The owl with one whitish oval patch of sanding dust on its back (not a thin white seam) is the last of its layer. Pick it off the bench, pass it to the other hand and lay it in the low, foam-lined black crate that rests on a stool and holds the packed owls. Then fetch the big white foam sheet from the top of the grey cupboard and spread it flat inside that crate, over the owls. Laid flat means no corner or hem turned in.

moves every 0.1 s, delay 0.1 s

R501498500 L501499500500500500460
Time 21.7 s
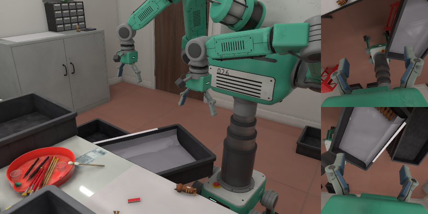C525 R463601547500600500425500567116e532498540 L531603463500600500426500567116e603534421

L501499499500499500460
L501501497500496500460
L500503494500492500500
L500505490500489500460
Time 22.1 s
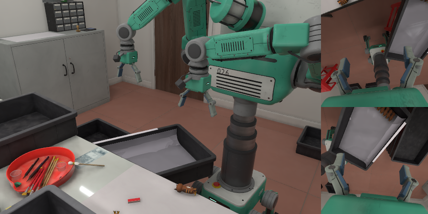C525 R463601547501600500425500567116e532498540 L530603462500600500423500564107e603534421

L499507487500485500460
L498509485500482501476
L498510484500480501500
L498510483500480500500
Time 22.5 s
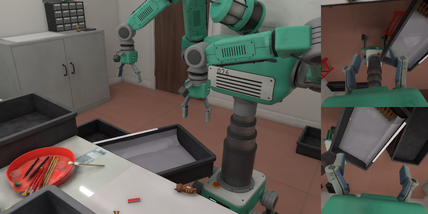C525 R463601547501600500425500567116e532498540 L529607457500600500411500545058e603534420

L497510483500480500500
L497510483500480500500
L498510483500480500500
L498509483500480501500
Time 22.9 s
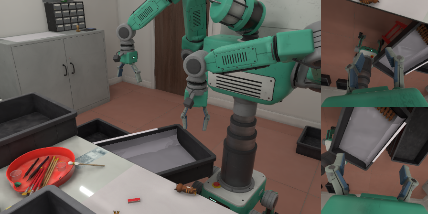C525 R463601547500600500425500567116e532498540 L528613449501600500401501513052e604536418

L498509483499480501500
L498510483499480500500
L498510484500480500500
L497510483500480500500
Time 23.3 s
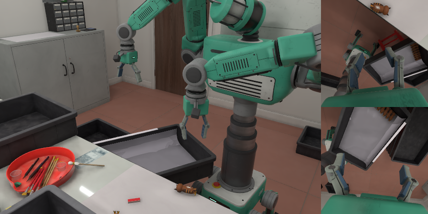C525 R463601547500600500425500567116e532498540 L526617442500600500401500487052e604537417

L498510483500480501500
L498510484500480501500
L498509484500480500500
L498510483500480500500
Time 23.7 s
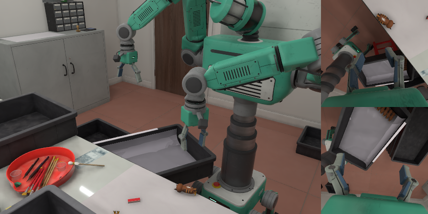C525 R463601547500600500425500567116e532498540 L525622435500600500409500459052e603539416

L497510483500480500500e496504501
L498510483499480500500
L497509484499480501500
L498510484500480501500
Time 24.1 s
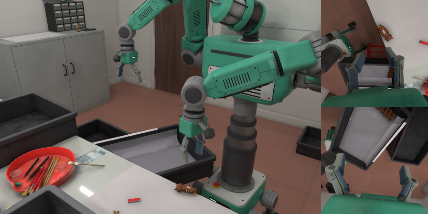C525 R463601547500600500425500567116e532498540 L523626428500600500425500434052e602541417

L498510483500480500500
L497510483500480500500
L498509485500482500500
L499508487500484501500
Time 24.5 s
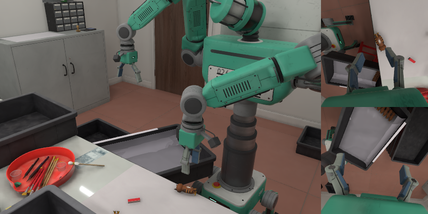C525 R463601547500600500425500567116e532498540 L522631421500600500447501415052e601543416

L499505490499487501500
L499503493499491500500
L500501496500496500500
hold
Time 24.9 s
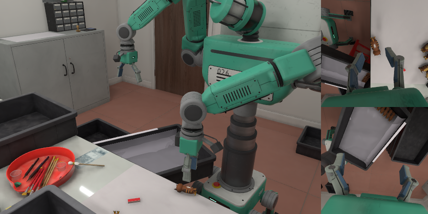C525 R463601547500600500425500567116e532498540 L521634417500600500462500407052e599545416

hold
hold
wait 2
L502497501
hold
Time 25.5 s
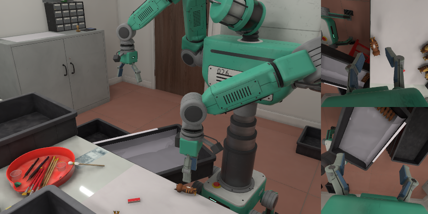C525 R463601547500600500425500567116e532498540 L521634417500600500462500407052e600546416

hold
L501498500
hold
L501499500
L501503500500499500500
L502508500
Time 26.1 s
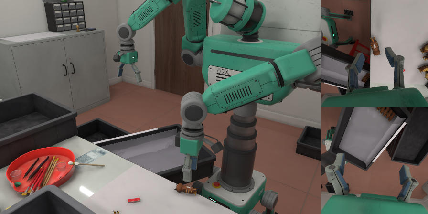C525 R463601547500600500425500567116e532498540 L521634417500600500462500407052e600546416

L502514501500499500500
L502520501500499500500
L502525501500498500500
L502526500499498500460
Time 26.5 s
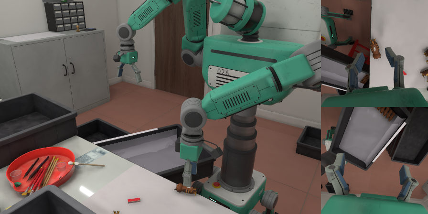C525 R463601547500600500425500567116e532498540 L522640417500600500464500407052e598549415

L502522500499499500460
L501516500500499501460
L501509500
L501503500
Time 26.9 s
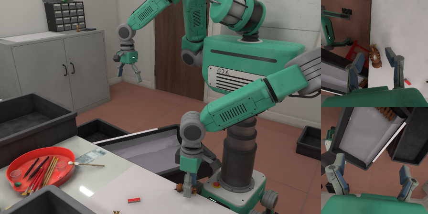C525 R463601547500600500425500567116e532498540 L522649417500600500466500406052e596554415

L501500500500500500460
L502499501
hold
hold
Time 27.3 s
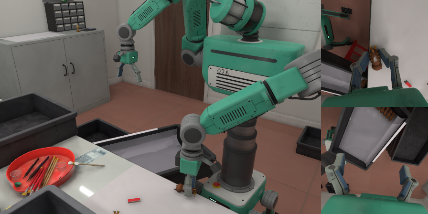C525 R463601547500600500425500567116e532498540 L522651417500600500466500406025e596554415

R502499500500500500460 L501498500
R502499500500500500460 L501494500500502500500
R501498500500500500460 L501489500500504500500
R502498499500500500460 L501481501499507501500
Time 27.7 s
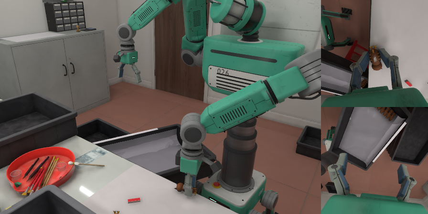C525 R463601547501600500425500567087e532498540 L522649417500600500463500407025e597554415

R503499498499500500466 L500476502499510501500e503488502
R505501493498499498500 L498475504499512502500
R507502487497499496500 L497478507499514504500
R509504479496499495500 L496485510498516507500
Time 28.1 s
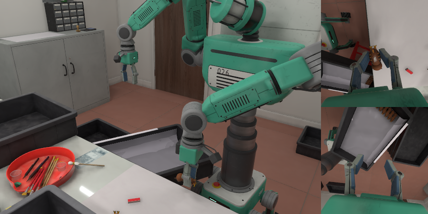C525 R464602545503600498425503566053e532498540 L521641418497600499451498413025e598549415

R512505475495498494500 L495490512498516509500
R513506472495498493500 L494494514498516510500
R513506471494498492500e490504496 L493495515497516510500
R514506471494498492500 L493496515497516510500
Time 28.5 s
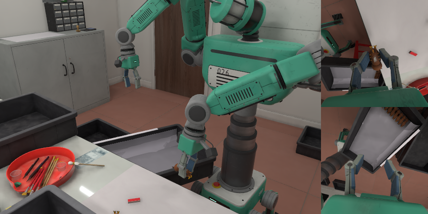C525 R468605534512599492424514564053e530498540 L518637423485599497433488427025e602546414

R513506471494498493500 L494496514498516511500
R513506471494498493500 L494496514498516511500
R514506471494498492500 L494496515498516511500
R514506471494498492500e485505496 L493495515497516510500
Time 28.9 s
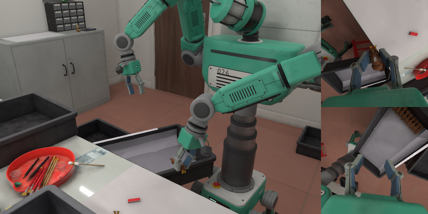C525 R474608521523596485425527560053e526500539 L515636429469595499420474445025e605545413

R513506472493498493500e484506495 L493495515497516510500
R513506471493498493500 L494496516498517510500
R513506471494499492500 L494497516498516510500
R513506471494499492500 L494496515497516511500
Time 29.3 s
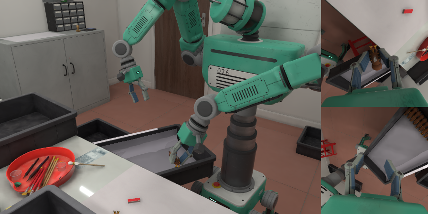C525 R480612507536591477427542554053e518502537 L512635436455589505414458469025e607546411

R513506472494498492500 L494495515497516511500
R514506472494498493500e483511493 L494496515498516510500
R514506472494498493500e484512491 L494496515498516510500
R513506471493498493500e483513491 L494496516498517510500
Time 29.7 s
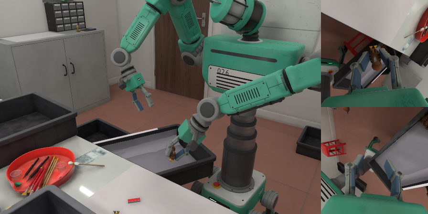C525 R484615497545585472431553549053e513505536 L509634442445583512416447488025e608547410

R513506471493498492500 L494496516497516511500
R513506472494498492500 L494496515497516511500
R513506472494498492500 L494496516498516510500
R513506472494499493500 L494495516498516510500
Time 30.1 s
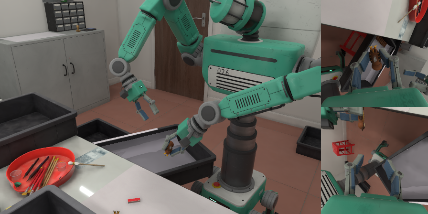C525 R490618485555577467436564542053e507510533 L506633448438575523425434510025e609551408

R513506472494499493500e485518489 L494496516498516510500
R512505475495499494500e488518489 L495496514498514510500
R510504478495499494500e489517490 L497497511498512508500
R508502485496499496500e490513493 L498497509498509506500
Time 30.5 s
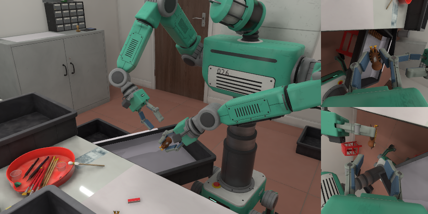C525 R495621472564567462443574535053e500518528 L503632454434566536440425529025e610561404

R505500491498499497500 L499497507499506504500
R503499496
hold
L501499501
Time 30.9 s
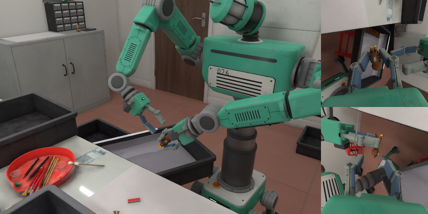C525 R496622469566564462445576533053e499519527 L502631456434564539445423533025e610564404

hold
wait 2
R501498501 L501499502
R501497502
hold
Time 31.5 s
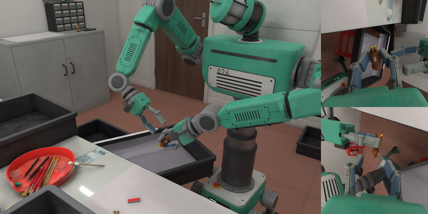C525 R496622469566565462445576533053e499519527 L502631456434564539444423533025e610564404

hold
R501499500
hold
R502500500499500501500
R504502499498500501500
R507506496497501501500
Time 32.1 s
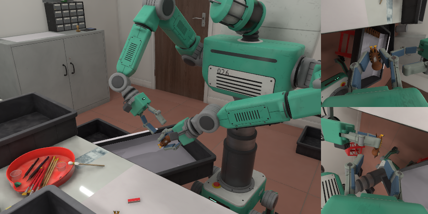C525 R496622470566565461444576532053e499519527 L502631456434564539444423533025e610564404

R511511493496501502500
R514515491496501502500
R516516490496500502500
R515514490497500502460e500511489
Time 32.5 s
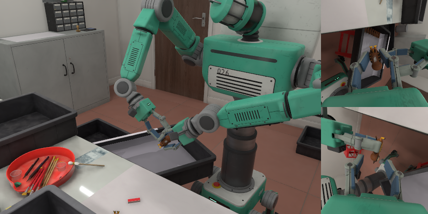C525 R501628466564564457443577529053e497521526 L502631456434564539444423533025e610564404

R512511492499500501460
R509507495500501500460
R505503497500501500460
R502500499500500500474
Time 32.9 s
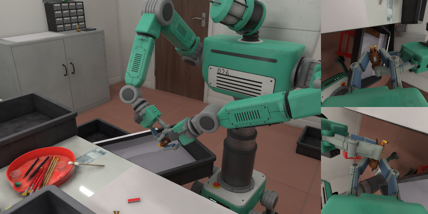C525 R505632463563564456442577528026e498524523 L502632456434565539444424533025e610564404

R502499500
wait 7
L500498503500500500528
hold
hold
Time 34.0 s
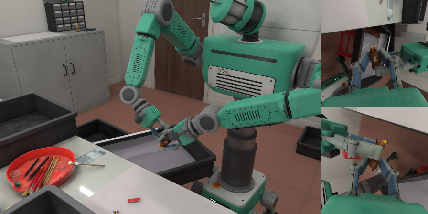C525 R505632463563564456442577528025e498524523 L502632456434565539444424533025e610564404

L500497502
hold
hold
hold
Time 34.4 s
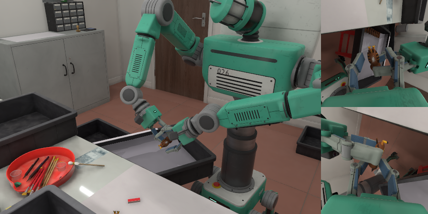C525 R506632463563564456442577528025e498524523 L502631456434565539444424533053e610564404

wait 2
L502498501
L505495499
L510490496
R500500503500501501500 L515485492
R498504507501502502500 L519480489499501499500
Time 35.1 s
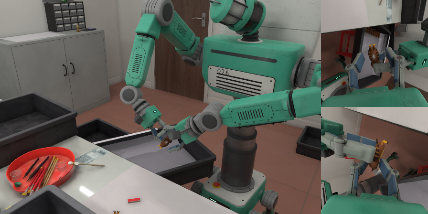C525 R506633463563564456442576528025e498524523 L505628454434565539444424533053e614562402

R494509515504503503500 L521477487497502496500
R489515524506505505500 L522477486495502494500
R485521532508507506500e499502499 L520477485494502492500
R483526539510508507500e499503497 L519477484493503490500
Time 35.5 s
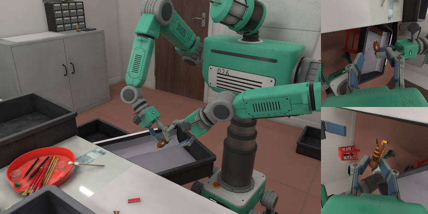C525 R502638470557570456440572536025e497524524 L513620448439570537441429538053e622559400

R481529542511508508500e498505497 L518477483492503489500
R480530543512509509500e496507498 L518478483492503488500
R480530543512509509500e494509497 L518478484492503488500
R481529543511509509500e493510496 L518477484491503489500
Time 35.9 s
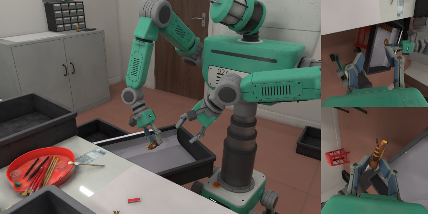C525 R494650487543582462438557554025e495525524 L521611441452582531432443547053e627552401

R481529543511509509500 L518478483491503489500
R481529543512509509500 L518479483491503488500
R480529543512510509500e487517498 L517478483492503488500
R480529543511510509500e486519498 L517478484492503488500
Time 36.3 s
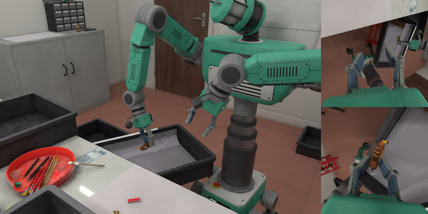C525 R485663505528592472440540570025e491530524 L528603434467592522427461556053e629544403

R480529544511509509500 L518477483491503488500
R481529544512509508500 L518477483491503489500
R481529543512509508500e489527492 L518478483491503489500
R482529542511509509500e495532485 L518479483492503488500
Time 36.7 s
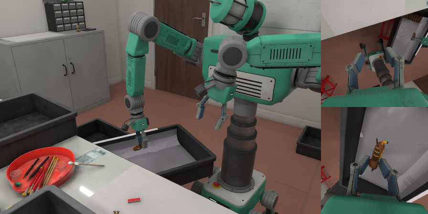C525 R477676523514598484448521583025e484538524 L536594426483598512425479563053e629537406

R484531538510508509500 L517480484492503489500
R486535533509507507500 L514483487493502491500
R489539524507505505500 L511487491495501494500
R493544514504503504500 L507491494497501496500
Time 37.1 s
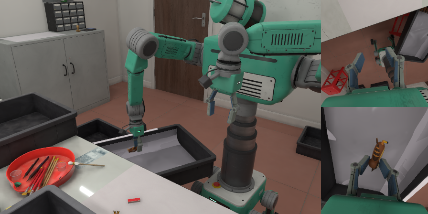C525 R470691538503600497456503590025e482553517 L542586420497600502426496567053e629532409

R497544506 L504495497
R500540502 L502498499499500499500
R501533500
R501525499e497525502
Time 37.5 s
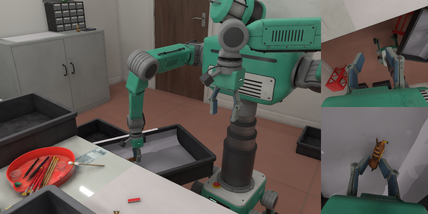C525 R468709541500600500457500590025e482574512 L543585419499600500426499567053e628530410

R501517499500500501528 Le497499502
R500510500
R500504500
hold
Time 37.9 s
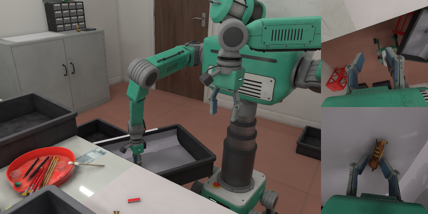C525 R468716541499600500457500590053e482583512 L543585419500600500426500567053e628530411

hold
R501499501
hold
hold
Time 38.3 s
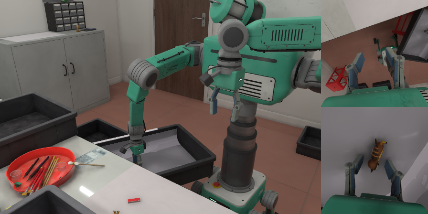C525 R468716541499600500457500590054e482583512 L543585419500600500426500567053e628530411

hold
R501492500
R501484500
R501472500
R501463500
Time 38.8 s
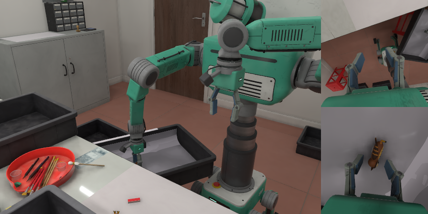C525 R468714541499600500457500590054e483581512 L543585419500600500426500567053e628530411

R502454496
R503449492500499499500e500445510
R504448485500497499500e501440514
R506450480500497500500e502441519
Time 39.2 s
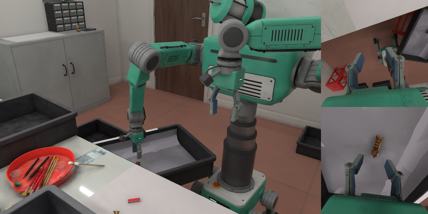C525 R468696539499600500457500590054e484562512 L543585419500600500426500567053e628530411

R507455477500496500500e500445525
R508460478500496499500e487450542
R505467480500497499500e463460570
R503473483500497500500e452475583
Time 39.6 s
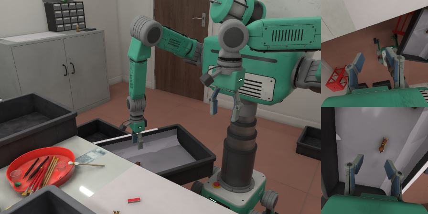C525 R471675529499600500452500588054e481535529 L543585419499600500426499567053e628530411

R504477487e464489567
R504479488499498500500e481493542
R506479488500498499500e491494527
R507471482500497500500e495491527
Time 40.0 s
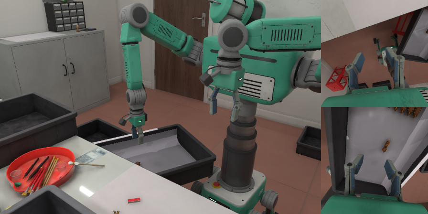C525 R472667523499600500449500586054e472530547 L543585419500600500426500567053e628530411

R508460475500496500500e495489532
R508453471500495500500e498488529
R508452471500495500500e502488520
R508453471500495499500e505489513
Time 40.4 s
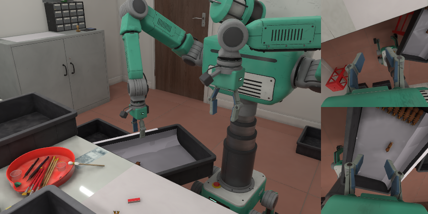C525 R474652514499600499444500583054e472525559 L543585419500600500426500567053e628529411

R508452469500495499500
R508452470500495500500
R508452470500495500500
R508453470500496500500e509492496
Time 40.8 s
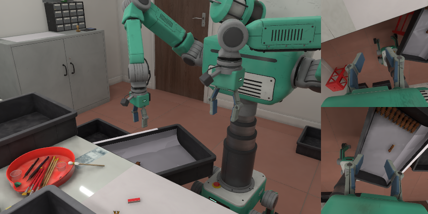C525 R478629500500600499438500578054e475518564 L543585419500600500426500567053e628529411

R508453469500496500500e510492492
R508453469500495500500e510493490
R509453470500495500500e510494488
R509453470500495500500e511494486
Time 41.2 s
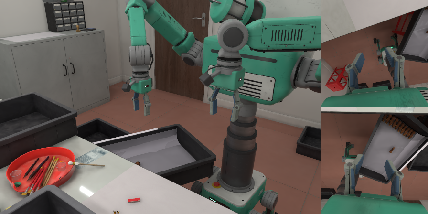C525 R481612489500600500433500574054e479515563 L543585419500600500426500567053e628530411

R508452470500495500500e511495484
R507457473500496500500e510497483
R506463477500496500500e509498483
R505473483e507499486
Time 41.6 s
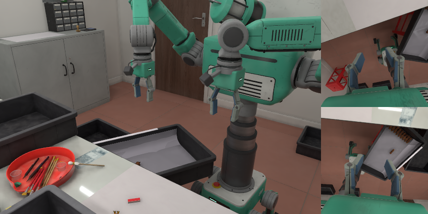C525 R484593476500600500428500570054e484512558 L543585419500600500426500567053e628530411

R503481489500498500500e504500489
R502490495
hold
R500499500
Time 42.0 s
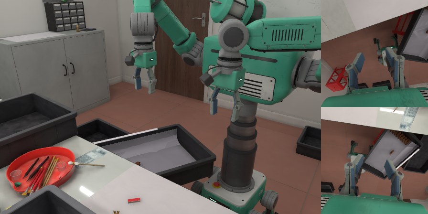C525 R485585471500600500426500567054e486511554 L543585419499600500426499567053e628529411

hold
hold
B499497499
B495492496
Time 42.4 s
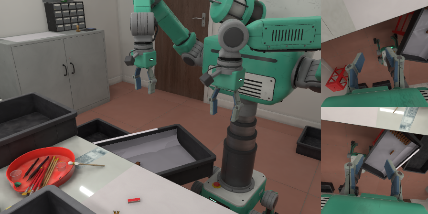C525 R485585470500600500426500567054e486511554 L543585419499600500426499567053e628529411

R500499503 B491484492
B487477489
B483470486
B479464483
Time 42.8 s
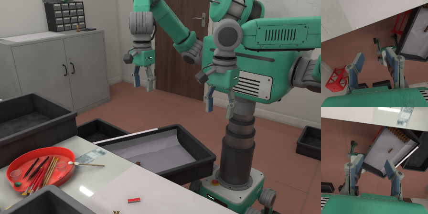C525 R483585478500600500427500569054e484511563 L540585425499600501427499569053e623529417

B475458479
B472453477
B469448475
B467444473
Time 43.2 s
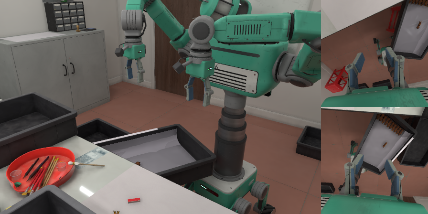C525 R471585509500600500432500573054e479512598 L525585452500600500432499573053e606529441

B465442471
B464440470
B462438469
B462437469
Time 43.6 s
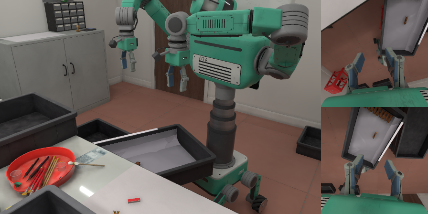C525 R461585548500600500439500579054e477511635 L510585487500600500438499579053e590529468

B462437469
B463437469
B464439470
L501498501 B466442471
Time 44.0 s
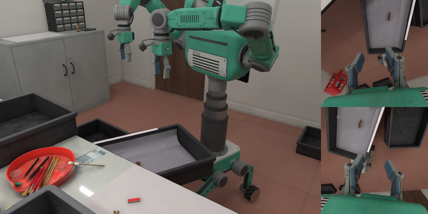C525 R454585590500600500446500584054e477511675 L497585525500600500446500584053e576529498

B467446473
B470450475
B473455478
B477460480
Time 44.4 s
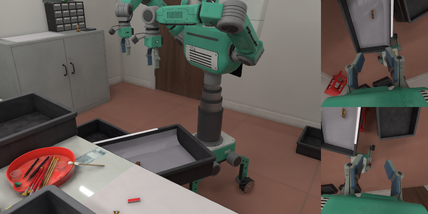C525 R451585623500600499452501588054e480511701 L490585555500600500452500588053e568529519

B480466483
B484472486
B488479490
B492487494
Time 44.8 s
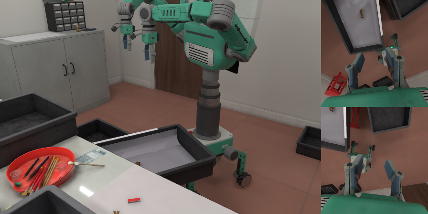C525 R451585646500600499456501590054e483511722 L486585576500600500456500590053e562530536

B496494497
B501495497
B505491493
B508482488
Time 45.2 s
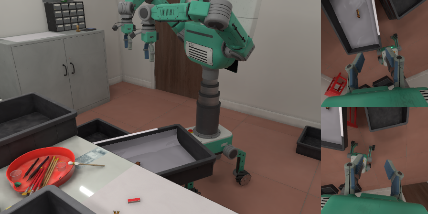C525 R451585652500600500458500591054e484511728 L485585582499600500458500591053e560530541

B511472483
B514464478
B517457472
B520451468
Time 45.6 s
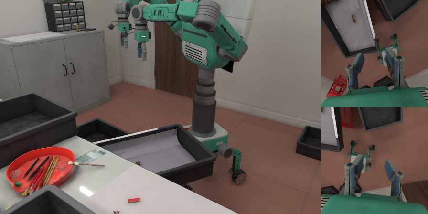C525 R441585668500600500463500593054e477512748 L470585596499600501463499593053e538529555

B522446464
B523442461
B525438458
B526435457
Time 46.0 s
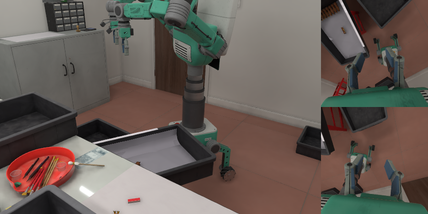C525 R423585702500600500473500596054e467512777 L444585627500600501473499596053e507529579

B526433455
B526432455
B526433455
B525435457
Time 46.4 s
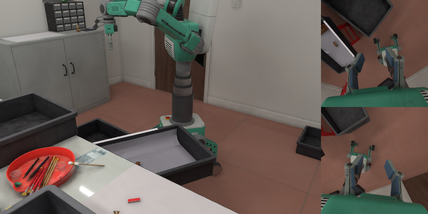C525 R409585738500600500484500599054e462512803 L421585661500600500484500599053e483529602

B524438459
B523442461
B521447464
B519453468
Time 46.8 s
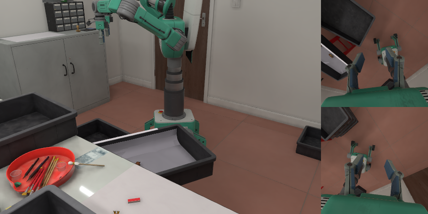C525 R398585779500600499496501600054e459511836 L402585701500600500496500600053e455529634

B516460473
B514467478
B511475483
B507483489
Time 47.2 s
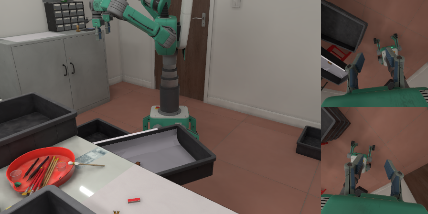C525 R394585807500600499505501600054e459511858 L391585729500600500505500600053e439529657

B503492494
B502498498
B505500498
B511500497
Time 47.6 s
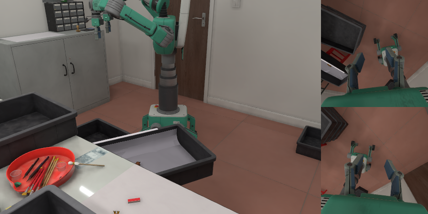C525 R394585813500600500507500600054e459511863 L389585735500600500507500600053e434530663

B517499495
B522498493
B527498491
B532498489
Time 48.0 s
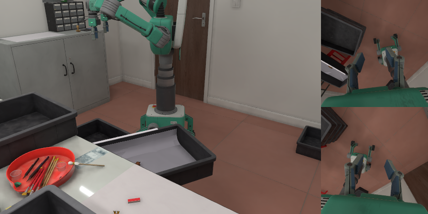C525 R386585816500600500509500600054e452512866 L380585738500600501509499600053e423529667

B536499487
B541499486
B546498484
B551497483
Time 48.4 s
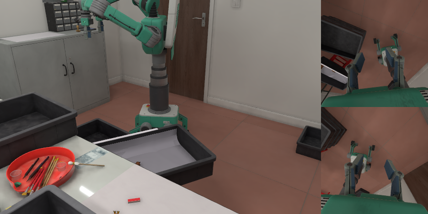C525 R375585822500600500512500599054e444512870 L366585745500600500512500599053e409529671

B554497482
B558497480
B561497479
B564496478
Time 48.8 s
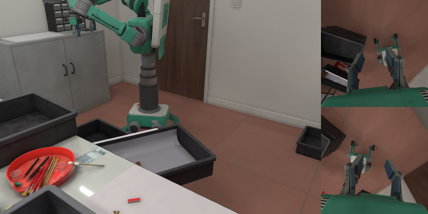C525 R356585832500600500517500598054e427511876 L343585755500600501517499599053e382529679

B567496477
B570496476
B573496475
B574495474
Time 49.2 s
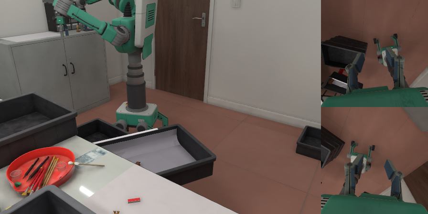C525 R330585849500600500525500597054e402511888 L311585773500600501525499597053e339529696

B575495474
B576495474
B577495474
B578495473
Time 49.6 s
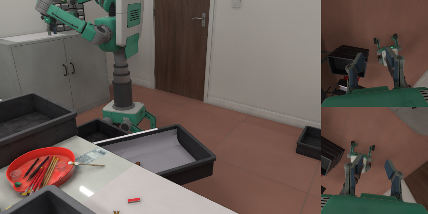C525 R309585865500600500531500595054e385511898 L285585790500600501531499595053e312529710

B577495473
B577496473
B576496474
B575495474
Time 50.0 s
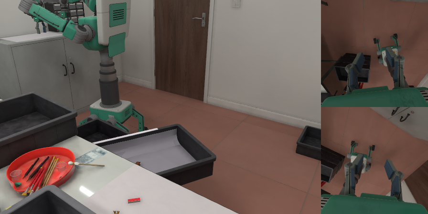C525 R285585885500600500538500592054e364511912 L255585813500600501538499592053e276529730

B573495475
B572496476
B570496476
B567496477
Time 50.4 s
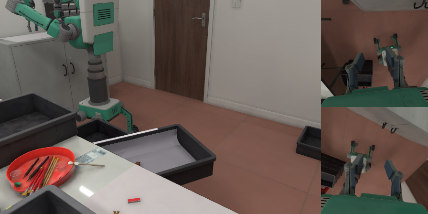C525 R263585906500600500545500589054e344511928 L229585836500600500545500589053e244529752

B563496478
B560497479
B557497480
B553497482
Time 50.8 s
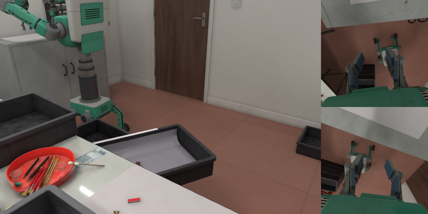C525 R246585926500600500551500586054e329511942 L207585859500600500551499586053e216529774

B549497483
B545498484
B541498486
B536498488
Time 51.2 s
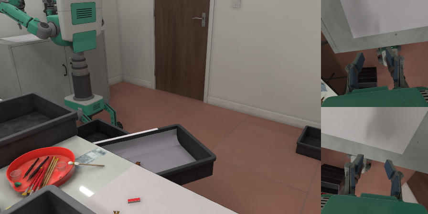C525 R233585944500600500556500583054e315511956 L190585879500600500556500583053e192529795

B531498490
B525499491
B520499493
B515499495
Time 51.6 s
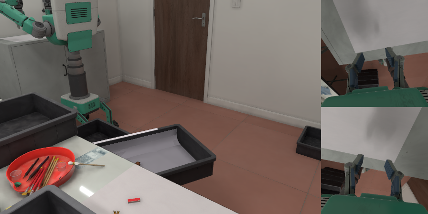C525 R226585954500600500558500581054e309511963 L181585890500600500558500581053e182529805

B510500497
B505500498
hold
hold
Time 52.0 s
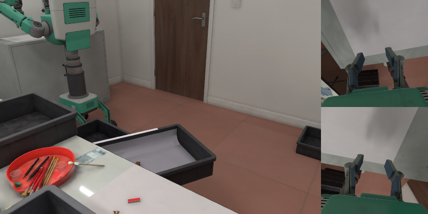C525 R224585957500600500559500581054e307511965 L179585893500600500559500581053e180529808

hold
hold
R498502502 L497502502
R494507504 L493506505
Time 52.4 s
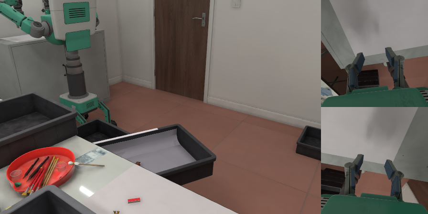C525 R224585957500600500559500581054e307511965 L179585893500600501559499581053e180529808

R488514509 L487513510
R482519513 L481520514
R477524517500501500500 L476525518500501500500
R475528519 L473528520
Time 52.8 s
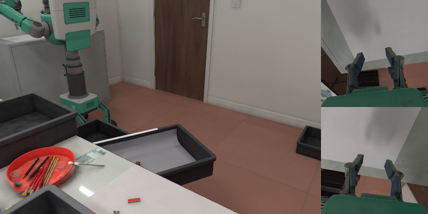C525 R218592961500600500559500581054e299518967 L172592898500600500559500581053e178535814

R476529518e471524502 L474528519
R479527515 L477527516500500501500
R485523510 L483524512
R490521507 L489521508
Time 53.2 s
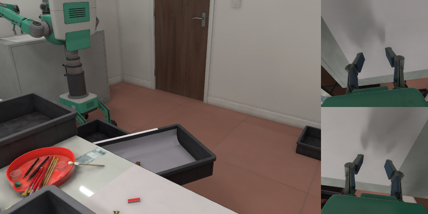C525 R209603968501600499559500580054e291525967 L162603905501600500560500580053e177541821

R496517503 L496517504
R499513501 L499512501
R501507499 L501508499
R501504499 L501505499
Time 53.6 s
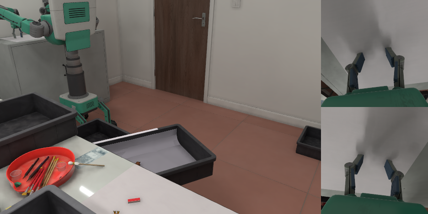C525 R206611970500600500559500580054e287530969 L159611908500600500560500580053e176546825

hold
R501500500500501500500
hold
hold
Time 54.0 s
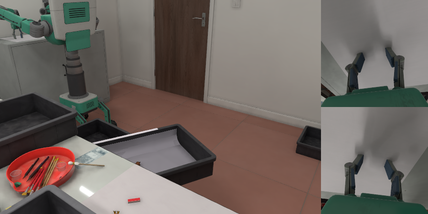C525 R206612970500600500560500580054e287531969 L159612908500600500560500580053e175547825

hold
R501501499 L501501499
R501501499500500500490 L501501499500501500490
hold
hold
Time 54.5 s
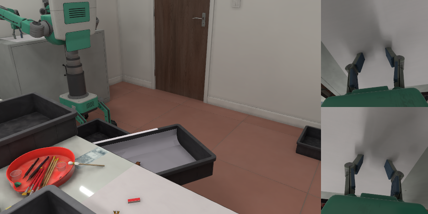C525 R206612970500600500560500580054e287531969 L159612908500600500560500580053e175547824

R501502499 L501502499
hold
hold
R501502500500500500493 L501502500500500500493
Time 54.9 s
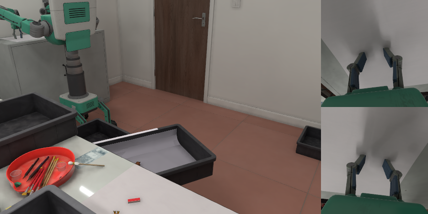C525 R206612970500600500560500580044e287531969 L159612908500600500560500580044e175547824

R500502499 L501502501
R499502497500500500490 L502502502499500499491
R498502496 L503502503
R498502497500500500492 L503502503500500500492
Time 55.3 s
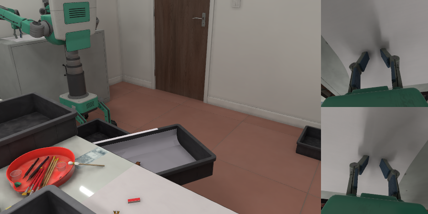C525 R205612969500600500560500580030e286531968 L159612908500600500560500580030e176547825

R498502496 L504502503
R499502497500500499490 L503502502500500500490
R499502496 L504503503
R499503497500500500491 L503502502499499500494
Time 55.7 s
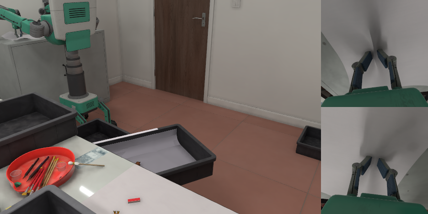C525 R204612968500600500560500580017e285531968 L161612910500600501560499580014e176547826

R499503496 L503502502
R500503497500500499495 L503502502500500500495
R499502496 L503502503
R499502496 L502502502
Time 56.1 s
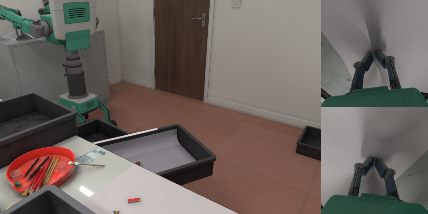C525 R203612966500600500560500580005e284531967 L162612911500600501560500580004e176547828

R499502496 L503502503
R499502497 L503502503
R499502498 L503502502499500500490
hold
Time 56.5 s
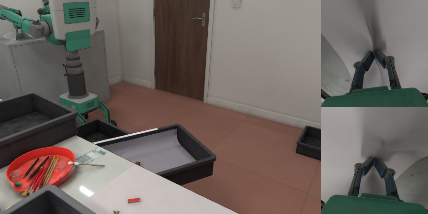C525 R202612965500600500560500580004e283532966 L162612912500600500560500580004e177547829

hold
R501502499
hold
hold
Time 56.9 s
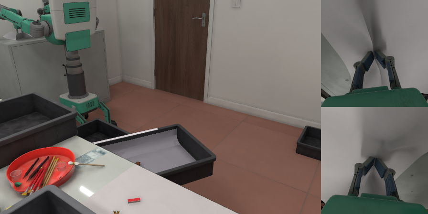C525 R202612965500600500560500580004e283532966 L163612913500600500560500580004e177547829

R501498499 L501499500
R501494499 L501495499
R501486500 L501487499
R502478499500500501500 L502479499
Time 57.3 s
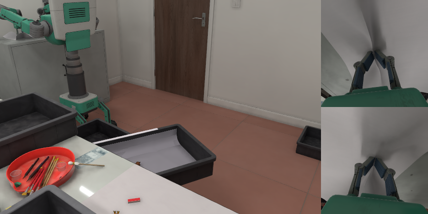C525 R202611965501600500560500580004e283531966 L162611913500600500560500580004e177547829

R504472497 L505472497
R507470494 L508470494
R512468491500499500500e510485495 L512468490
R516467487e513482494 L516468486
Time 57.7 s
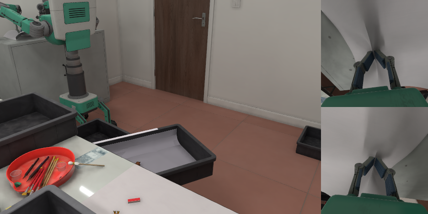C525 R203600964500600500560500580004e287527965 L164600911500600500560500580004e179542828

R520467483e516481495 L520467483500499500500
R522468482e518482496 L522467481
R520471483500499500500e516484496 L522471482500499499500
R518475486e513488496 L519475485
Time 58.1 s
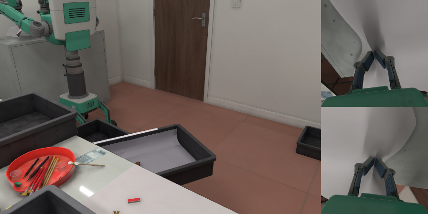C525 R212586956499600500559500581004e297516963 L174586904500600501559500581004e180532818

R513482490 L513482489
R508488494 L508488492
R504494496 L505494496
L502497499
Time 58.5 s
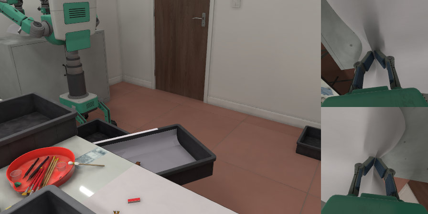C525 R216580953499600500559500581004e301513962 L178581900500600500559500581004e181530815

hold
hold
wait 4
L500498500
hold
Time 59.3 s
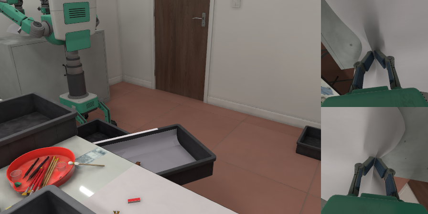C525 R216581953500600500559500581004e301513962 L177581900501600500559500581004e181530815

hold
hold
B499500500
B496500501
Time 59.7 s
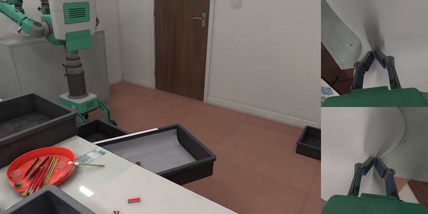C525 R216581953500600500559500581004e301513962 L177581900501600500559500581004e181530815

B491500503
B486500505
B481500506
L502498498 B476500507
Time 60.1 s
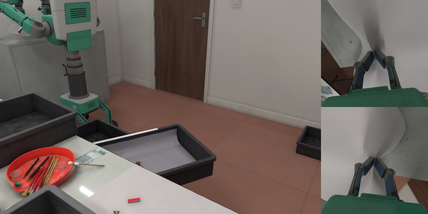C525 R219581949500600500558500582004e304513958 L181581896501600500558500581004e186530811

B471500508
B467500510
B463500512
B458500513
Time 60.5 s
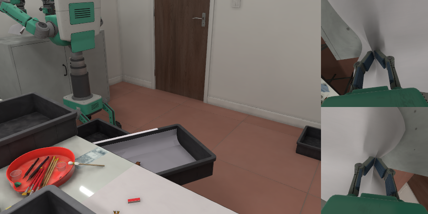C525 R226581940500600500556500583004e309513953 L189581886501600500556500583004e195530803

B453500514
B450499515
B446499517
B443499518
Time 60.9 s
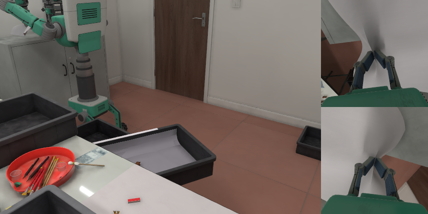C525 R239581925500600500552500585004e321513942 L204581870501600500552499585004e212530788

B439500518
B436500519
B433499520
B431499521
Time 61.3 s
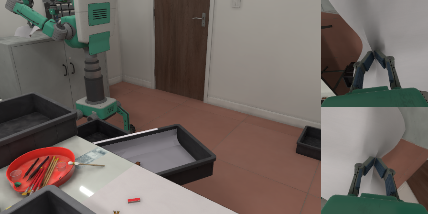C525 R256581907500600500547500588004e336513929 L225581850501600500548500588004e237530768

B430499522
B428499523
B425499523
B424499523
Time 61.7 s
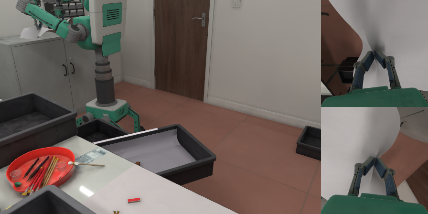C525 R277581887500600500542500591004e356513914 L249581828501600500542499591004e266530748

B423498524
B422498524
B422499524
B422499524
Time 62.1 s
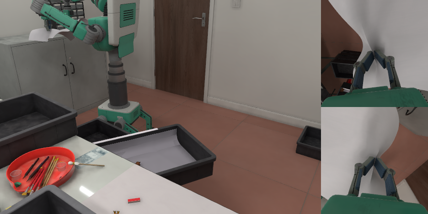C525 R302581867500600500535500594004e378513900 L278581806501600500535499593004e300530728

B423499524
B423499523
B424499523
B425499523
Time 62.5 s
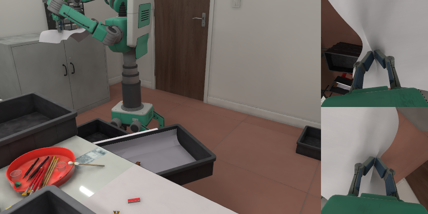C525 R331581847500600500528500596004e407513883 L312581784501600500528499596004e345530705

B427499523
B428499522
B430499521
B432499521
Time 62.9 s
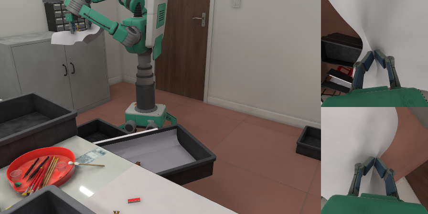C525 R353581833500600500522500597004e424513875 L338581769500600501523499597004e371530694

B435499520
B439499519
B442499518
B446500517
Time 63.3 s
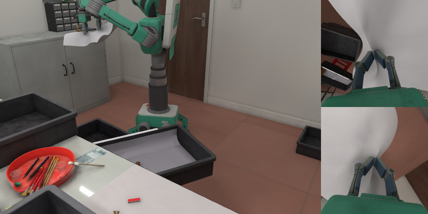C525 R379581820500600500516500599004e450513865 L368581755500600501516499599004e410530681

B449500515
B453500514
B457499513
B461500512
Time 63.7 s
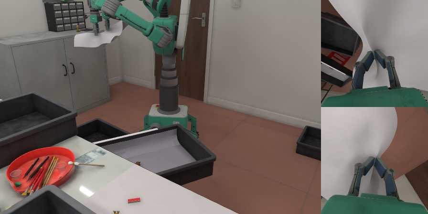C525 R395581812500600500512500599004e462513861 L386581747500600500512499599004e428530676

B465500511
B470500509
B475500508
B480500506
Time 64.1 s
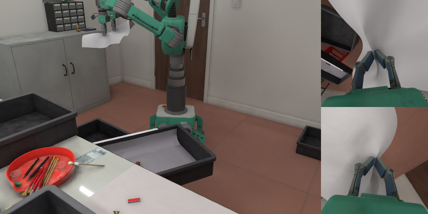C525 R407581807500600500509500600004e474513858 L401580742500600500510499600004e446530671

B484500505
B489500503
B494500502
hold
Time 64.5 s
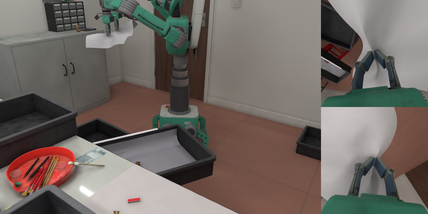C525 R413581805500600500508500600004e480513856 L407580740500600500508500600004e454530669

B498504500
B497510500
B494517500
B492522500
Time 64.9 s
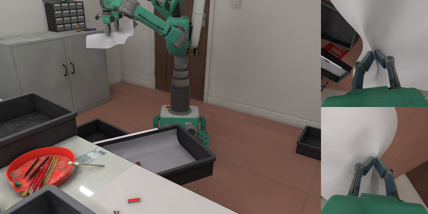C525 R413581804500600499508501600004e481513855 L408581738500600500508500600004e456530668

B489527500
B487531501
R501498499 B485536501
B484540500
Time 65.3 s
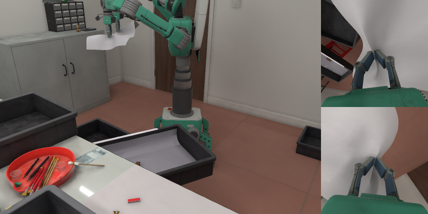C525 R417581790500600500508500600004e484513843 L412581725500600500508500600004e459530656

B482545500
B480549501
B478553501
B477557501
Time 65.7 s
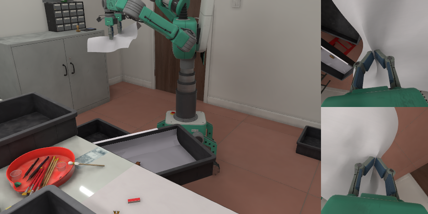C525 R425581768500600499508501600004e492513818 L419581702500600500508500600004e468530631

B476560501
B474563501
B473565501
B473567501
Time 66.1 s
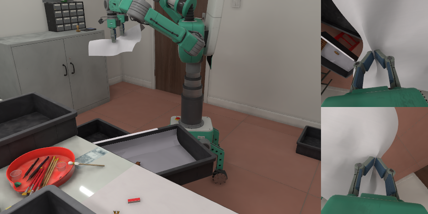C525 R433581740500600500507500600004e500513791 L428581675500600500507500600004e477530604

B472569501
B471570501
B471570501
B471571502
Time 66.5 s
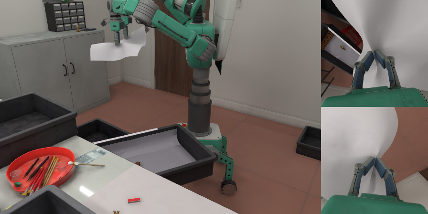C525 R442581714500600500507500600004e508513769 L437581648500600500507500600004e484530581

B471571502
B472571501
B472570501
B472569501
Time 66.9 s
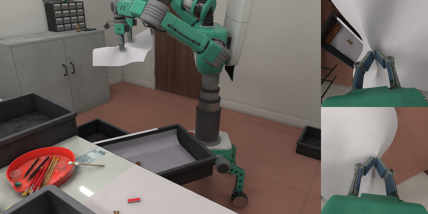C525 R452581682500600500507500600004e517513738 L447580617500600500507500600004e495530551

B473567501
B474565501
B475562501
B476559501
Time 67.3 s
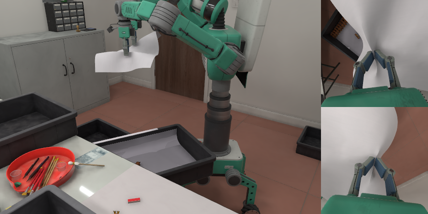C525 R461581653500600500506500600004e527513709 L457581588500600501507499600004e505530521

B477556501
B478553501
B480549501
B482544501
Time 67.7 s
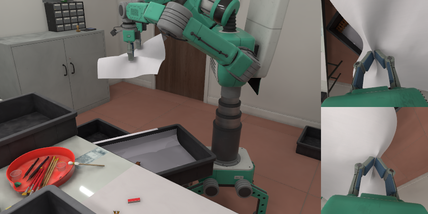C525 R470580626500600500506500600004e537513679 L466581561500600501506499600004e515530492

B484540501
B486535500
B487531500
B489525501
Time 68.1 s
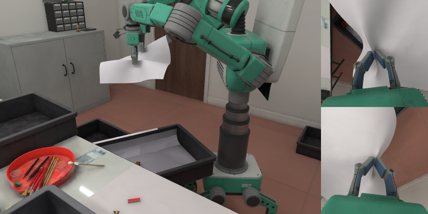C525 R475581612500600500506500600004e541513667 L471581547500600501506499600004e519530479

B492521501
B494515500
B496510500
hold
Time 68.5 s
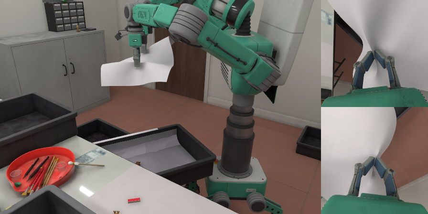C525 R477581604500600500506500600004e544513658 L473581538500600501506499600004e523530470

hold
hold
hold
hold
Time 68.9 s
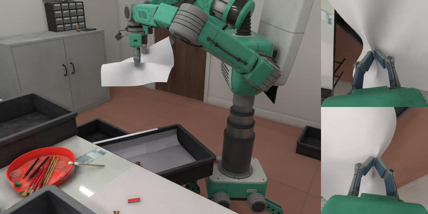C525 R478581604500600500506500600004e544513657 L474581538500600500506500600004e523530469

hold
hold
hold
hold
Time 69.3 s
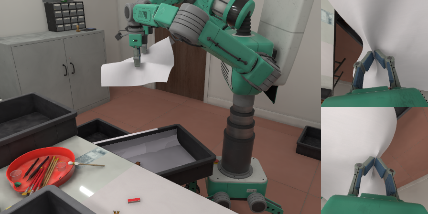C525 R478581603500600500506500600004e544513656 L474581538500600500506500600004e523530469

hold
R504502497500502500500 L500502498499502500500
R507506494500504500500 L498506496498504500500
R512512489500508500500 L494513492497508501500
R516518484500511500500 L492518489496511501500
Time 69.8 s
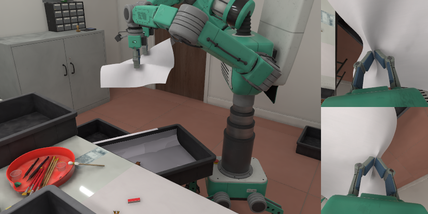C525 R479583602500600500510500600004e544513656 L473583537500600499510501599004e523530469

R521524478500514500500 L490524486494514502500
R523527475500516500500e500495480 L488527485493516502500
R524528473500517500500e496499481 L488528486493517503500
R524528472500517500500e492504484 L488529486494517503500
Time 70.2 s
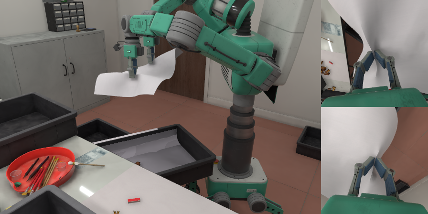C525 R488594593500600500531500595004e545511650 L468594531497599490531510595004e520535468

R523529471499517500500e492504479 L488529487494517503500
R522529470499518500500e491505477 L489529489494518504500
R522528469499518500500e489508476 L490529490494518504500
R522529468499517500500 L491529491494517505500
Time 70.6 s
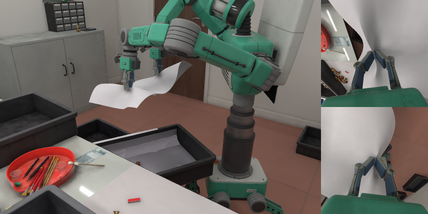C525 R497606580500600500554500584004e543511641 L463606526489598484553520583004e518540467

R521529467500517500500e490510468 L491529492494517505500
R521529466500517500500e489513468 L493529493495517505500
R519529465499517500500e488517469 L493529494496517505500
R517530467499517500500e484523474 L494530494496517505500
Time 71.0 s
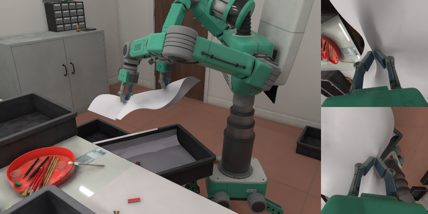C525 R506619566500600500573500568004e539515628 L459620522479596480570529565004e516545465

R515532471499515500500e481527478 L495533496496515505500
R512535477499512500500e480529481 L497537499497512505500
R509539484499509501500e482530481 L498543502498509504500
R506542490500507501500e482533485 L499547503498507503500
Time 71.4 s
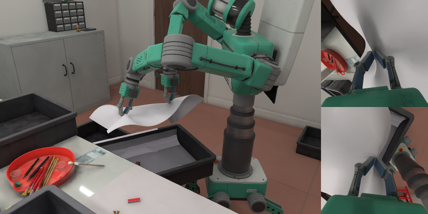C525 R511634554501600500585500552004e533524618 L456635521468593480579537549004e514551464

R504544494500505500500e483534487 L499550504498506502500
R502545496499504500500e481538492 L499550505499505502500
R502545497499504500500e478545499 L499550504500504502500
R502545497500504501500e477552504 L498548503500503502500
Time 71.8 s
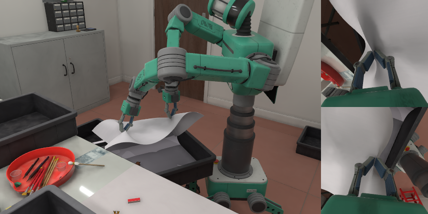C525 R512653551501600500589499546004e526538612 L455657522464592481582540541004e510562468

R499543497500503501500e480554504 L497545502499503502500
R497541497e486549500 L495539500
R495539497499501501500e490546499 L493532499500502501500
R493537497e493543499 L492527497
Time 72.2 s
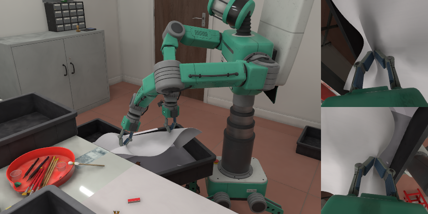C525 R511674549500600500591500542004e517563612 L453677522462591482582542538004e507577473

R493535497e495542500 L493523496
R494532497500500500500e497541501 L494521497
R496530498 L496519498
R496528499 L497518499
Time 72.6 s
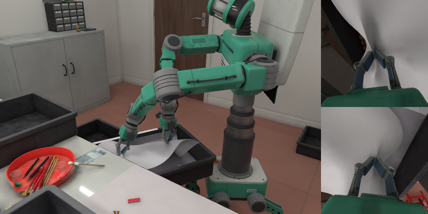C525 R508689548501600500591499542004e516580612 L450687521462591482583542538004e507584476

R497524499e502528499 L498515499
R499520500e501531505 L499512500
R499514501 L500508500
R500509501 L500505500
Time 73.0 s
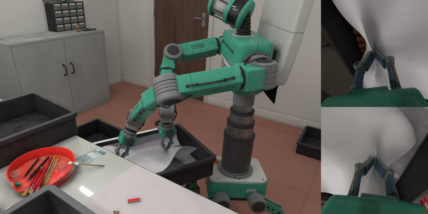C525 R507698547501600500591499542004e517588612 L449693520462591482583542538004e507588477

R500502500
R501500500
hold
hold
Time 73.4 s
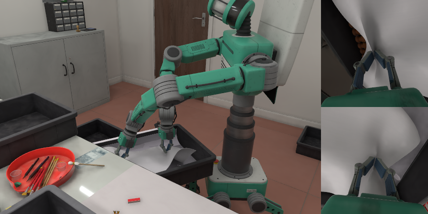C525 R507699547500600500591500542004e517591612 L449694520462591482583542538004e507589478

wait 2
L501498501500500500522
R501499500
R501500500
R501501501
R501503501 L501500500
R501504501500501501520 L501501500
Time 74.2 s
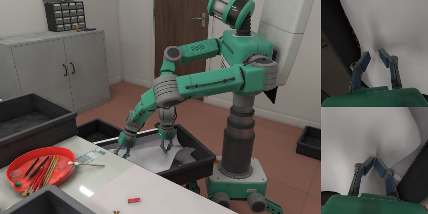C525 R507700547500600500591500542004e517591612 L449694520462591482583542538026e507589478

R502505500 L501504500
R502507501 L501505500
R502509501 L501508499
R502510501 L500510499500499501500
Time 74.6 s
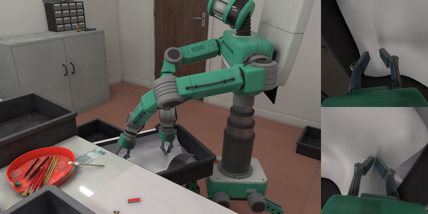C525 R507703547500600500591500541023e518594611 L449697520462591482583542538026e507591478

R503511501 L499514499
R503512502e503518504 L499516499
R503513502e504522507 L498518499
R504514503 L498520499
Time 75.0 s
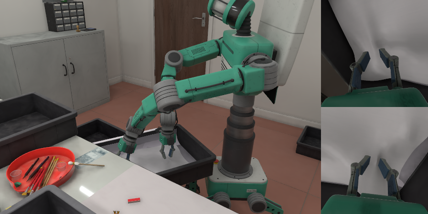C525 R508708547500600500591500542024e519598611 L448702519462591482582542539026e508595480

R505514503 L498519499
R505512502500500500518 L498517499500500500516
R505509502 L498513499
R505506503 L497508499
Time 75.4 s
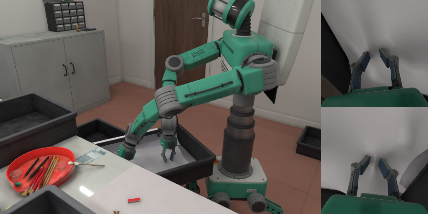C525 R510714548500600500591500541024e520605612 L447711519462591482582542538026e509602484

R506503502 L498503499
R505500502 L499499500
R504499502 L499499499
R502499502
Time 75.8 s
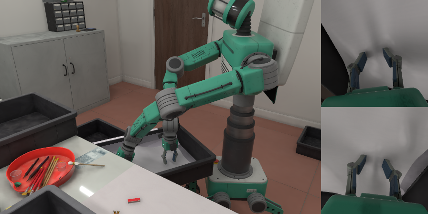C525 R512716549500600500591500542042e520606612 L446714518462591482582542539042e509605485

hold
hold
hold
hold
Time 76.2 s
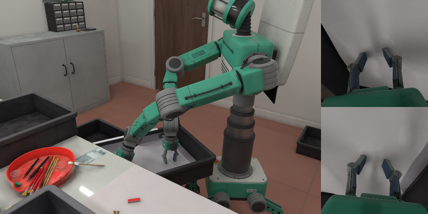C525 R512717549500600500591500541042e520606612 L445714518462591482582542539042e509605485

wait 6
R501494501 L502494501
R501488501 L504489502
R501479500 L507479503
R501471500500499500538 L510471504500500501538e496480488
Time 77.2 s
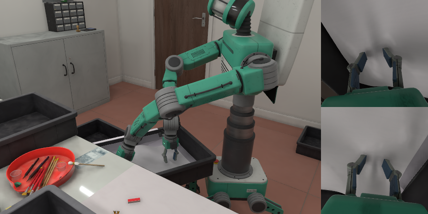C525 R512714549500600500591500541042e520604613 L446711519462591482582542539042e509603484

R502462501500498500500 L511462505500499500500e496474486
R504456503500497500500 L513456506500498499500e497470485
R507451504500496500500 L513451506501496497500
R509448505500494500500 L513450506502494496500
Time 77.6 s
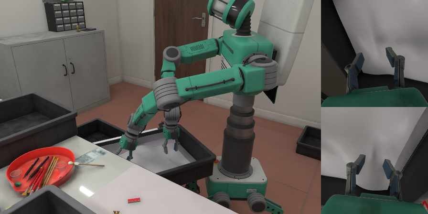C525 R513698550499600500590501545055e516592616 L451696521462591482581542540067e507592478

R510447505500493500500 L513449506502493496500
R512446505500492499500 L513448506502492496500
R512446506500492499500 L513447506502492496500
R512445506500492499500 L513447507503492496500e504473489
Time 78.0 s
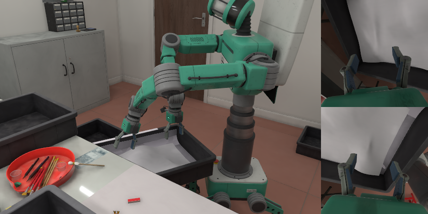C525 R518673552499600499584501555080e514571623 L456672523469593482578536551080e508573472

R511445506501492500500 L513447507503492495500
R511447505501492500500 L513448506502492495500
R511452505500493499500 L512453505501493496500
R509459505500494499500 L510460505501494496500
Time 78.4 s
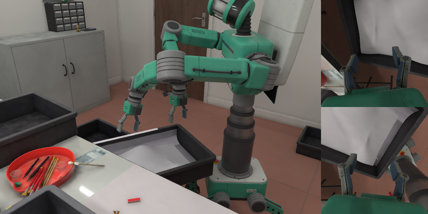C525 R522654554499600500578501563080e515560627 L461653525476595482575530559080e509564469

R506470504500496499500 L507471504501495497500
R504480502500497499500 L505480503501497498500
R502490501 L503490502
R502496501
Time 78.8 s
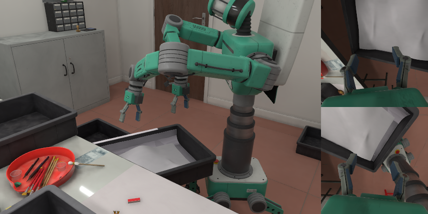C525 R524643555500600499574501567080e517552632 L463643527480596483572526564080e511558467

hold
hold
hold
hold
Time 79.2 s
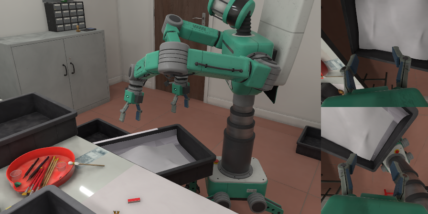C525 R524642555500600499574500567080e517552632 L463643527480597483572526564080e511557467

hold
hold
hold
hold
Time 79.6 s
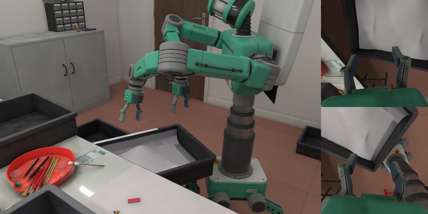C525 R524642555500600499574500567080e517552632 L463643527480596483572526564080e511557467

done
